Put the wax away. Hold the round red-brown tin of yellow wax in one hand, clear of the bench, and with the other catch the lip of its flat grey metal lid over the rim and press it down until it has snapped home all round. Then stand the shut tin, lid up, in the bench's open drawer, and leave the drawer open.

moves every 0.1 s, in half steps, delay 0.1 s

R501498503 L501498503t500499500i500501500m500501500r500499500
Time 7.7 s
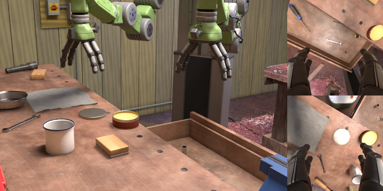C518 R446574564500600500584500446126t518426647i518574647m482574647r482426647e478535631 L544567518500600500416500554126t518574647i518426647m482426647r482574647e570531586

R502500504500498500500t500506500i500494500m500494500r500506500 L495500504500502500500t500494500i500506500m500506500r500494500
R505500503497494501500t500512500i500489500m500489500r500511500 L487504508500506500500t500488500i500512500m500512500r500488500
R509502504493486503500i500489500m500489500r500511500 L470512514500514500500t500488500i500512500m500512500r500488500
R513504506491480503500t500509502i500486503m500486503r500514503 L454520520500522500500t500496501i500506502m500506502r500494502
R516504505490474505500t500496500i500500499m500500499r500500499 L439528524500528500500t500484503i500525503m500525503r500475503
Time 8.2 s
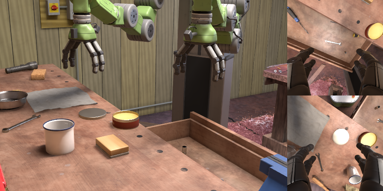C518 R447574564499600497588500452109t518437647i518563647m482563647r482437647e479536632 L539569520500600500420500560107t518562647i518438647m482438647r482562647e569533586

R518506505487468506500t500499499i500500499m500500499r500500499 L429532525500532500500t500502500i500502500m500502500r500499500
R521506504486466507500 L425536527500534500500t500502499i500499498m500499498r500501498
R521508504486468510500t500504500i500495500m500495500r500505500 L424536529499536502500t500505498i500496498m500496498r500504498
R521508504488468511500t500519502i500472501m500472501r500528501 L424536529499536502500t500484500i500523499m500523499r500477499
R523508505488468511500t500501500i500501500m500501500r500499500 L425534527499536502500t500499499i500497499m500497499r500503499
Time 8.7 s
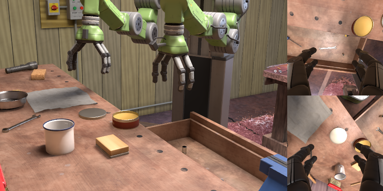C518 R452576564494599484598502480105t518438647i518559647m482559647r482441647e484545638 L520578526500600500442500582100t518561647i518444647m482444647r482556647e560540587

R523506505488468511500 L425534527499536502500
R521506504488468511500 L425534527500536500500e462516504
R519506503490468512500e507516512 L424534529500534500500e460508503
R521508504488468514500 L424534529499534502500
R524508504488470514500 L429532525499534502500
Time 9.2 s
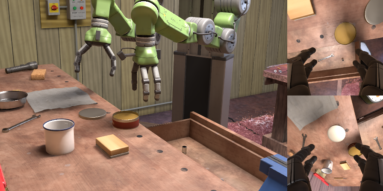C518 R457578564490595471599513509106t518439647i518561647m482561647r482439647e489553646 L499588533501600500472500596103t518560646i518441647m482441647r482559647e549545588

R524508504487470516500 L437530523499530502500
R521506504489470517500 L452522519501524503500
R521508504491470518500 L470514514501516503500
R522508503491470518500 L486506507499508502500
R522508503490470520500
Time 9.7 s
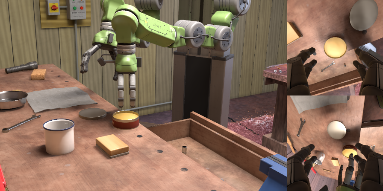C518 R463581564486590458589530534106t518439647i518561647m482561647r482439647e494561654 L485594538500600500494500600104t518560646i518440647m482440647r482560647e541548589

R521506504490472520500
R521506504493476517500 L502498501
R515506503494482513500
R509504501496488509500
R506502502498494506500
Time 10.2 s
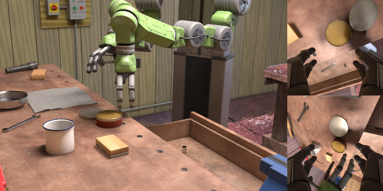C518 R467582565483584448574546549106t518439647i518561647m482561647r482439647e498567661 L485595538500600500495500600104t518560646i518440647m482440647r482560647e540549589

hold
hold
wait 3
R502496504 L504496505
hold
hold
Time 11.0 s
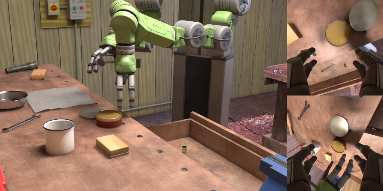C518 R468582565482583448572547550106t518439647i518561647m482561647r482439647e498567662 L485594538500600500495500600104t518560646i518440647m482440647r482560647e541549589

hold
R502500501500498500500 L502500501
R504500505498496503500 L496502502500502500500
R506500509496492507500e502516511 L489506502500506500500e495498497
R511504517495486511500 L478510505500512500500
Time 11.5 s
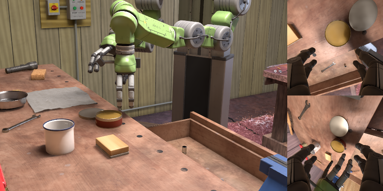C518 R468582565482582446570550552106t518439647i518561647m482561647r482439647e499569664 L484595538500600500497500600104t518560646i518440647m482440647r482560647e540548589

R515506522493478517500 L468516505500516500500
R518506524493474522500 L458522506500522500500
R518510524491474525500 L455532506499528502500
R519510522491474528500 L462538506499528502500
R520510520491474528500 L473542504499524502500
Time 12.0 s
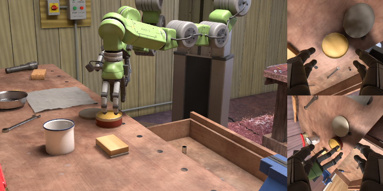C518 R472584571479574436545565561107t518439647i518561647m482561647r482439647e503575676 L473603539501600500518500598104t518560646i518440647m482440647r482560647e533549588

R520508518492476526500 L484540502499516502500
R519508515493476529500 L494536501t500495500i500503500m500503500r500497500
R520510513493476529500 L499526502t500490500i500509500m500509500r500492500
R521510511492478531500 L503518502t500487500i500512500m500512500r500488500
R520508510492478531500 L503508502i500512500m500512500r500488500
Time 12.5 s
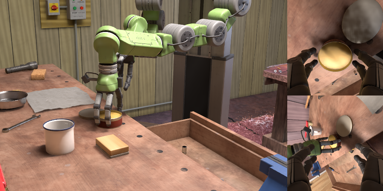C518 R476586574476564427515576563107t518439647i518561647m482561647r482439647e506579687 L471611539500600500525500597092t518554647i518445647m482445647r482555647e531551587

R521508509494478532500 Li500505500m500505500r500495500
R520510506494480532500 L502498501t500497500i500505500m500505500r500495500
R521510504494482532500 Lt500501501i500511500m500511500r500489500
R521508504493482533500 Lt500485500i500533495m500533495r500467495
R521510501494482534500 Lt500469495i500551485m500551485r500449485
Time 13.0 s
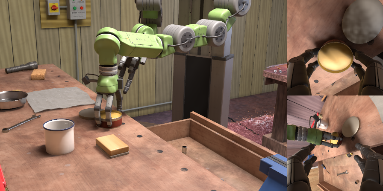C518 R482589575473552419480579558107t518439647i518561647m482561647r482439647e507582697 L471612539500600500524500597078t518549647i518454647m482454647r482547647e531552588

R522508500494484534500 Lt500464493i500552482m500552482r500444481
R523508498494484534500 Lt500468494i500546486m500546486r500449485
R523508498494484534500 Lt500475497i500539490m500538490r500457489
R522510495494486534500 L502496501t500481499i500532494m500531494r500464493
R523510494494488534500 L503488502500502500500t500486499i500526496m500526496r500470495
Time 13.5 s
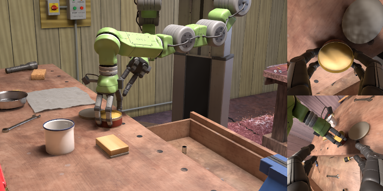C518 R487591574471537412444568547107t518439647i518561647m482561647r482439647e505585705 L471612539500600500524500597075t519547647i518456647m482457647r482546647e531552587

R523510494493488536500 L503476502t499488500i500523497m500522497r500473497
R524508492495488537500 L506456502t499489500i500522497m500521497r500474497
R525508490495490537500e497504498 L511438502500502500500t499487500e504484498
R525508490495492537500 L524422504500504500500t500484499i500526496m500525496r500469495
R525510490495492537500 L540416505500504500500t500482498i500528495m500528495r500466494
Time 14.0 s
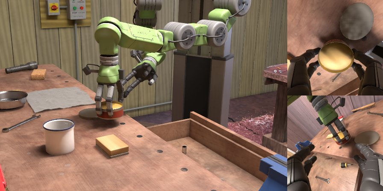C518 R493593572469524408422549539107t518439647i518561647m482561647r482439647e503587706 L472602540500600500526500596076t518548647i518456647m482456647r482547647e532550588

R528508487495494537500 L563428506500504500500i500529495m500529495
R529508488495494537500 L581448508501506498500
R530508486495496537500 L585472508501506498500t500483499i500527495m500527495r500468494e556494517
R529510485495496537500 L579488507t500485499i500526496m500525496r500470495
R527508484496498536500 L558496507503502499500i500524496m500524496r500471495
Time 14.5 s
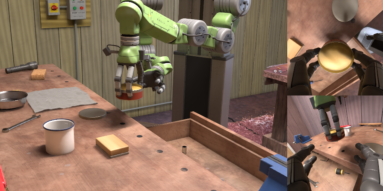C518 R500595568468509406408520533107t518439647i518561647m482561647r482439647e502591703 L490588541499600499531501595075t519548647i518456647m482456647r482546647e543547591

R523508486496498531500 L536498504t500486499m500523496r500472496
R517506492497500522500 L518500502i500523497m500523497
R510504495498500513500 Lt500487500m500522497
R506498499498500506500
hold
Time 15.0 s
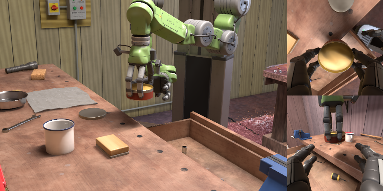C518 R504597565468500405405501532107t518439647i518561647m482561647r482439647e502594698 L497588541500600500531500595076t519548647i518456647m482456647r482546647e549548594

Lt499485499i500525496m500524496r500471495
Lt499484499i500527496m500526496r500469495
R500500500 Lt499483498i500528495m500527495r500468494
R498500492
R493500481
R486498462 Lt500485499i500526496m500525496r500470495
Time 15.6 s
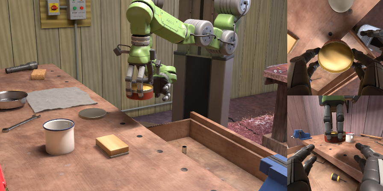C518 R504597563468500405405500532107t518439647i518561647m482561647r482439647e502595697 L497588541500600500531500595075t518548647i518456647m482456647r482546647e549548593

R483498446 Lt500487500i500524497m500523497r500472497
R478498431 Lt500488500i500522497m500522497r500474497
R476500427502500501500 Li500521497m500521497r500475497
R480500439 Lt500486500i500523497m500523497r500472496
R486498455t500503500i500498500m500498500r500502500 Lt500484499i500526496m500525496r500470495
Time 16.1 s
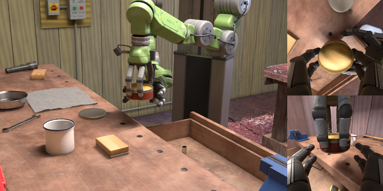C518 R498597545468500405405500532107t518439647i518561647m482561647r482439647e506595681 L497588541500600500531500595076t519548647i518456647m482456647r482546647e549548593

R491498470t500509500i500492500m500492500r500508500 Lm500526496r500469495
R493498481t500512500i500488500m500488500r500512500 Lt500483499i500527496m500527496r500468495
Rt500510500i500488500m500488500r500512500
R498498499t500506500i500488500m500488500r500512500
Rt500504500i500488500m500488500r500512500
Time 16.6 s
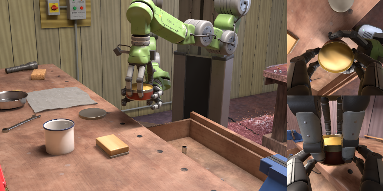C518 R496597540468500405405500532083t518450647i518549647m482548647r482452647e507595676 L497588541500600500531500595075t519548647i518456647m482456647r482546647e549548594

R502498501t500492500i500501500m500488500r500512500
Rm500488500r500512500 Lt499484499i500526496m500526496r500469495
Rm500488500r500512500
Rt500519500i500477498m500482497r500518497
Rt500539495i500453489m500464487r500536487
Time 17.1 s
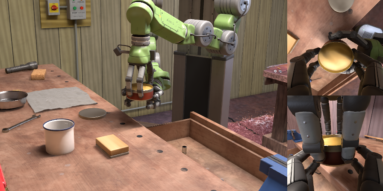C518 R496597540468500405405500532091t518443647i518550647m482532647r482468647e507595676 L497588541500600500531500595075t518548647i518456647m482456647r482546647e549548594

Rt500549489i500440478m500454476r500546476
Rt500542489i500441477m500465481r500535481
Rt500545487i500437473m500479489r500521489
Rm500480490r500520490
Ri500438475
Lt500488500i500519498m500519498r500477498
Rt500543488m500479487r500521487 Lt500496500i500507500m500507500r500492500
L502496501t500501500i500499500m500499500r500501500
Lt500501500m500499500r500501500
L502496501t500501500i500498500m500498500r500501500
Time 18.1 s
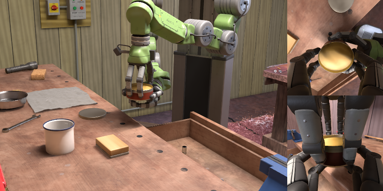C518 R496597540468500405405500532076t518454646i518547646m482505639r482495639e507595676 L497588542500600501531500595079t518550647i518455647m482455647r482549647e549548594

Lt500502500i500498500m500498500r500501500
Lt500505500i500492500m500493500r500505500
Lt500507500i500491500m500491500r500507500
L501496503t500501500i500496500m500496500r500502500
L501488503t500504500i500494500m500494500r500505500
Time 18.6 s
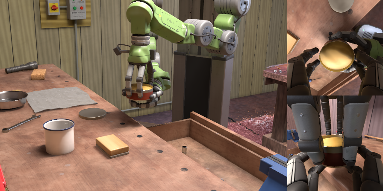C518 R496597540468500405405500532076t518454646i518547646m482505639r482495639e507595676 L497588541500600500531500595092t519556647i518447647m482448647r482554647e549547594

L501478503t500508500i500490500m500490500r500508500
L494462506i500489500m500488500r500510500
L482450512
R501498503 L454456523
L428472534
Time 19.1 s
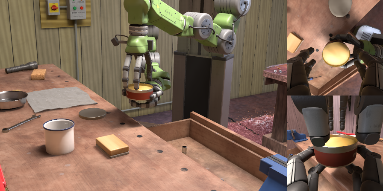C518 R496597540468500405405500532076t518454646i518547646m482505639r482495639e507595676 L494579543500600500531500595111t519564647i518437647m482436647r482564647e548541593

Re501498498 L413488541e441484502
L410502542
L413524541
L421542537499502502500
L431560532
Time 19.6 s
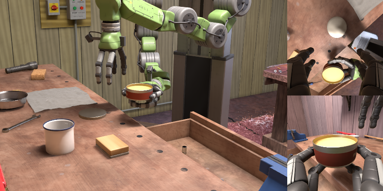C518 R496597540468500405405500532076t518454646i518547646m482505639r482495639e507595676 L470580553501600501531499595112t519565647i518436647m482436647r482564647e534536594

L441570528
L450570525
L457560522
L470544516
L482526510
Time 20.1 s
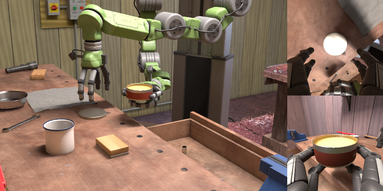C518 R496597540468500405405500532076t518454646i518547646m482505639r482495639e507595676 L456597559501600501532499595112t519565647i518436647m482436647r482564647e523542596

L494512506499500502500
hold
hold
hold
hold
L503510499t500497500i500501500m500501500r500498500
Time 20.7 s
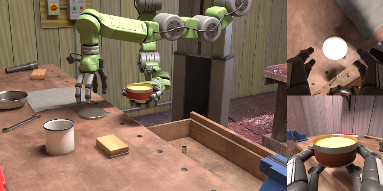C518 R496597540468500405405500532076t518454646i518547646m482505639r482495639e507595676 L454599560500600500532500595112t519565647i518436647m482436647r482564647e522543597

L503522499t500496500i500504500m500504500r500496500
L504542501
L504556501t500499500i500501500m500501500r500498500
L504556501t500495500i500506501m500506501r500493501
L503542499t500498500i500503500m500503500r500497500
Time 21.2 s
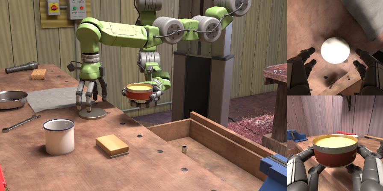C518 R496597540468500405405500532076t518454646i518547646m482505639r482495639e507595676 L454608560500600500532499595105t519561647i518440647m482439647r482561647e522547597

L502528501t500493499i500509499m500509499r500492499
L503518502t500491499i500509499m500509499r500490499
Li500509499m500509499
L505506503500500500500t500496500i500501500m500505500r500495500
Lt500503501i500503501m500503501r500497501
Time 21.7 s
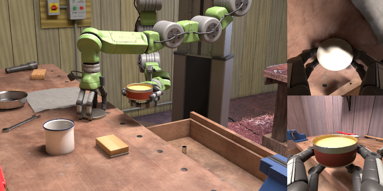C518 R496597540468500405405500532076t518454646i518547646m482505639r482495639e507595676 L454615559500600500532500595090t519552646i518446646m482447646r482552646e522550597

Lt500499501i500509501m500508501r500492501
Lt500495501i500514501m500512501r500488501
L503506502t500495500r500487500
Li500511500
hold
L504498505
L504490505
L503474502
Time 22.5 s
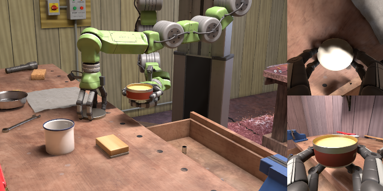C518 R496597540468500405405500532076t518454646i518547646m482505639r482495639e507595676 L454615559500600500532500595089t519553647i518448647m482449647r482552646e522550597

L504456501
L507432500
L514414497
L520406494e506462494
L530404491
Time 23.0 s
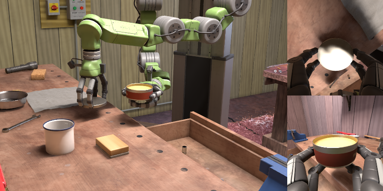C518 R496597540468500405405500532076t518454646i518547646m482505639r482495639e507595677 L455601559500600500532500595089t519553647i518448647m482450647r482552646e523544597

L541408484
L555418478
L574444472
L587470466
L587488466
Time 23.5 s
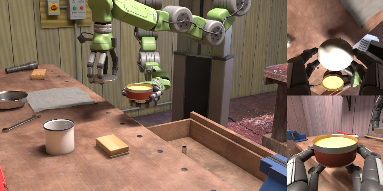C518 R496597540468500405405500532076t518454646i518547646m482505639r482495639e507595676 L467580554499600499532501595089t519553647i518448647m482450647r482552646e531536595

L576498468e542514491
L555502478e529514493
L535500487
L517498497
hold
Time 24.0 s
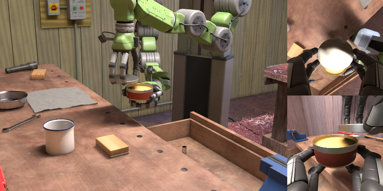C518 R496597540468500405405500532076t518454646i518547646m482505639r482495639e507595676 L484578546499600500532500595089t519553647i518448647m482450647r482552646e541538594

hold
hold
L513500499
L528500494
L548502489497500501500
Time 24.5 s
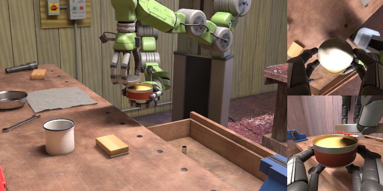C518 R496597540468500405405500532076t518454646i518547646m482505639r482495639e507595676 L485579546500600500532500595089t519553647i518448647m482450647r482552646e542539594

L559504483
L546512487
L525520495i500508501m500507500r500490501
L507522500t500499500i500503500m500502500r500497500
L502518501t500501500i500499500m500499500r500501500
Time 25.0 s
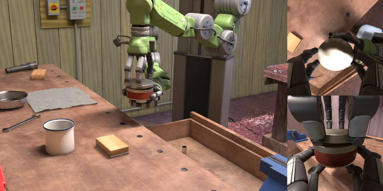C518 R496597540468500405405500532076t518454646i518547646m482505639r482495639e507595676 L496582543499600499532501595089t519553647i518448647m482450647r482552646e549543595

Lt500502500i500499500m500499500r500501500
L501502503t500502500i500498500m500498500r500502500
L501500503t500503500i500497500m500498500r500502500
L501502503t500503500i500496500m500496500r500503500
Li500497500m500497500
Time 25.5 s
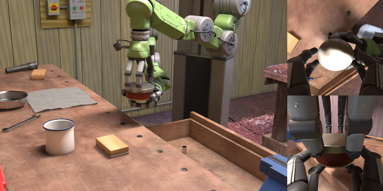C518 R496597540468500405405500532076t518454646i518547646m482505639r482495639e507595676 L496584542500600499532501595094t519556647i518446647m482447647r482555646e549545595

Lt500501500m500497500r500503500
Lr500501500
Lt500499500
Lt500495500i500502500m500502500r500496501
Lt500489500i500508500m500508500r500490501
L502500501t500495500i500501500m500501500r500497500
Lt500491501i500515501m500514501r500485501
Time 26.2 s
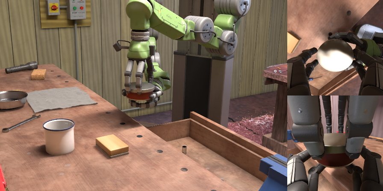C518 R496597540468500405405500532076t518454646i518547646m482505639r482495639e507595676 L496585542500600499532501595089t519552647i518447647m482447647r482553647e549545595

L502500501t500477498i500536496m500536496r500464496
Lt500461493i500556486m500556486r500444486
Lt499460492i500556485m500556484r500443484
hold
Ri499438474 Lm500554485
L502504504
L502510504
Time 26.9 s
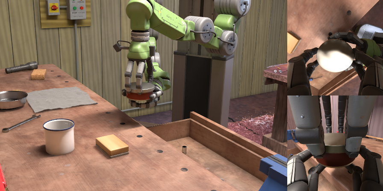C518 R496597540468500405405500532076t518454646i518547646m482505639r482495639e507595676 L496585542500600499532501595083t519550647i518450647m482451647r482550647e549545595

L501516503
L502520501
Ri499438474e501498498 L503522502e498524499
Ri499438474 L503522502
Ri499438474 L503520502
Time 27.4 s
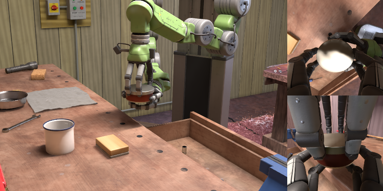C518 R496599540468501405405500532076t518454646i518547646m482505639r482495639e507595676 L496587542499600498532502595083t519550647i518450647m482451647r482550647e550548595

Rt501544487i500438475 L503516502
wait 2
L503522502
L503528502
L503532502
L503532502
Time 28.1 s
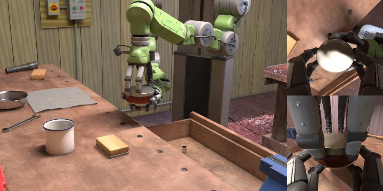C518 R496600540468502405405499532076t518454646i518547646m482505639r482495639e507595676 L496589542499600498532502595083t519550647i518450647m482451647r482550647e550549595

L505530503
hold
hold
L506532502
L506538502
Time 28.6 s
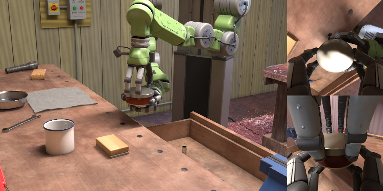C518 R496601540468502405405499532076t518454646i518547646m482505639r482495639e507595676 L496590542499600498532502595083t519550646i518451647m482451647r482550647e550550595

L506542502
L505544503
L505542503
hold
hold
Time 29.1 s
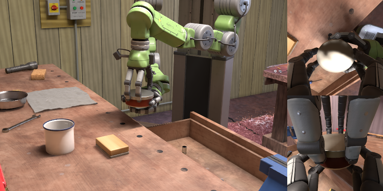C518 R495603540468503405405499532076t517454646i518547646m482505639r482495639e507595676 L496592542498600498532503595083t519551646i518451646m482452647r482551646e550552595

L508526503
L508516503
L506508502
L505500503
L505494503
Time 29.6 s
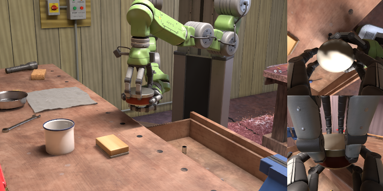C518 R496601540468502405405499532076t517454646i518547646m482505639r482495639e507595676 L496589542499600498532502595083t519551646i518451646m482452647r482551646e550550595

L505488503
L503484502
L502482504
L502486504
L502490504
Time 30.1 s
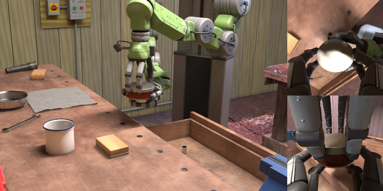C518 R496596540468500405405500532076t518455646i518547646m482505639r482495639e507595676 L496585543500600499532502595083t519550646i518451647m482451647r482551647e550546595

L502492501
L502492501
hold
hold
R501502503t500534493i500450486m500484491r500516491
R501498503t500512499i500481499m500494497r500506497 L502496504
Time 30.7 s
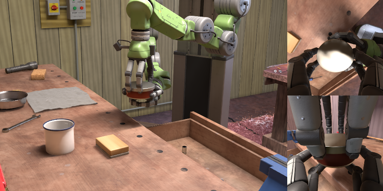C518 R496596540468500405405500532076t519455646i518547646m482505639r482495639e507595676 L496584543500600499532501595083t519550646i518451647m482451647r482551647e549545595

Rt500499500i500500501m500501500r500499500
Rt500499500i500501500
Rt500499500i500501500m500501500r500499500
Rt500499500i500501500m500502500r500498500
Rt500496500i500505500m500508502r500492502
R502498504t500490500i500511500m500524505r500476505
R506498513t500485500i500515500m500537506r500463506 L502496501
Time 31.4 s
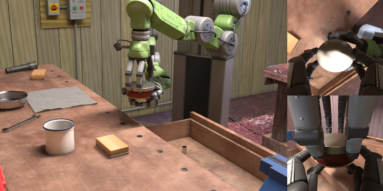C518 R496596540468500405405500532084t519450646i518550647m482509640r482491640e507594676 L497584543500600499532501595083t519550646i518451647m482451647r482551647e550545595

R510498528t500483500i500517500m500543505r500457505
R518498553t500490500m500534502r500466502
R523498575t500496500i500505499
R516498592t500502501i500499500
R500496598t500504501i500497500m500504500r500496500
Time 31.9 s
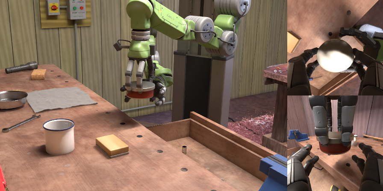C518 R500596550468500405405500532122t519432646i518570647m482557647r482443647e506594686 L497584542500600499532501595083t519550646i518451647m482451647r482551647e550545595

R464494581497508501500t500505500i500496500 L506498502
R428492558497516501500t500505500i500496500 L517502504
R408492542500522500500i500495500 L539518521
R400492535500528500500i500496500e506494513 L560536539e549546542
R402490534499532502500 L571548552
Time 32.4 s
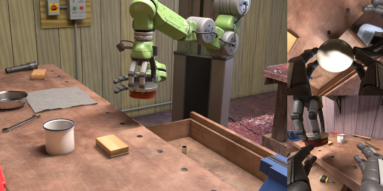C518 R487595569460500408408500540110t519438647i518564647m482561647r482439647e503592704 L500586544500600499532501595083t519550646i518451647m482451647r482551647e553547597

R403490535499532502500 L572558554
R399490534500532500500 L564576549
R397492533500532500500 L549592539
R397494530500532500500 L531604525
R398492531500530500500 L519608515504500498500
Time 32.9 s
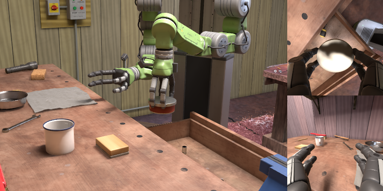C518 R457593580434500424424500566107t519439647i518562647m482561647r482439647e508592703 L518607557499600498532502595083t519550646i518451647m482451647r482551647e570567613

R406492530500528500500 L510610507
R418492527500526500500 L505608503
R441494521500518500500 L503606502
R464496515500510500500 L501598503
R483498508 L499574502
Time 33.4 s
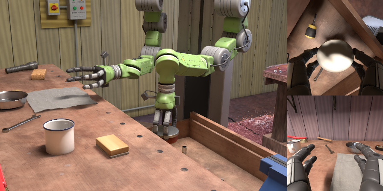C518 R436591586421500439439500579107t519439647i518562647m482561647r482439647e509592698 L520634558501600500532499595083t519550646i518451647m482451647r482551647e571578614

L501552503
L500530500
L502520501
hold
L501500503
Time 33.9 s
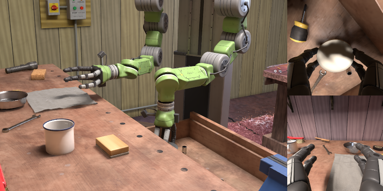C518 R434591587420500440440500580107t519439647i518562647m482561647r482439647e509592697 L520649558500600500532500595083t519550646i518451647m482451647r482551647e572583615

hold
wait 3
L502500501t499480499i500529497m500529497r500470497
L500502500t500501500i500500501m500500501r500500501
Li500499500m500499500r500501500
Lt500501500i500499500m500499500r500501500
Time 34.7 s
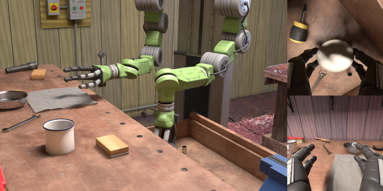C518 R434591587420500440440500580107t519439647i518562647m482561647r482439647e509592697 L519649558500600500532500595088t519553646i518448647m482449647r482553647e572583615

Lt500501500i500499500m500499500r500501500
Lt500502500i500498500m500498500r500502500
Lt500508500i500492500m500492500r500508500
L503498502t499512500i500488500m500488500r500512500
L502486501t499508500i500492500m500491500r500508500
L501470503t499503500m500496499r500502499
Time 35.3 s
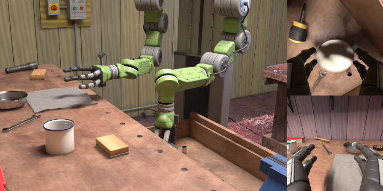C518 R434591587420500440440500580107t519439647i518562647m482561647r482439647e509592697 L520648558500600500532500595109t519564646i518438647m482438647r482564647e572583615

L501444503t500499500
L501418503t500499500r500499500
L500398500
L502394501
L502396501e491460492
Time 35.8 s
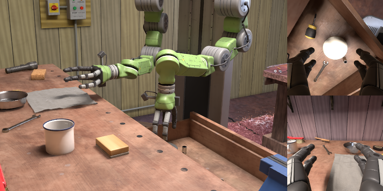C518 R434591587420500440440500580107t519439647i518562647m482561647r482439647e509592697 L519629558500600499532501595108t519562646i518438647m482438646r482563647e572577615

L502408501e490470489
L500430500e489480488
L500456500
L500480500
hold
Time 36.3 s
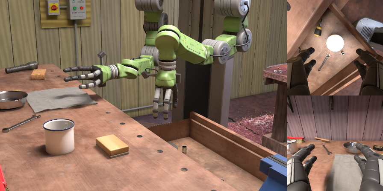C518 R434591587420500440440500580107t519439647i518562647m482561647r482439647e509592697 L519611558500600500532500595108t519562646i518438647m482438646r482563647e570569613

hold
hold
hold
hold
hold
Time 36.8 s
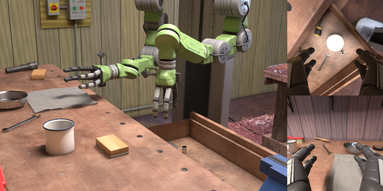C518 R434591587420500440440500580107t519439647i518562647m482561647r482439647e509592697 L519611558500600500532500595108t519562646i518438647m482438646r482563647e570569613

hold
hold
hold
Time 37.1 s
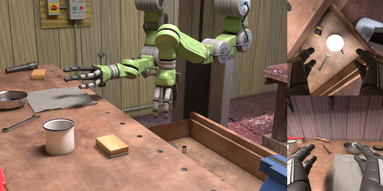C518 R434591587420500440440500580107t519439647i518562647m482561647r482439647e509592697 L519611558500600500532500595108t519562646i518438647m482438646r482563647e570569613

hold
hold
hold
L501498503
done
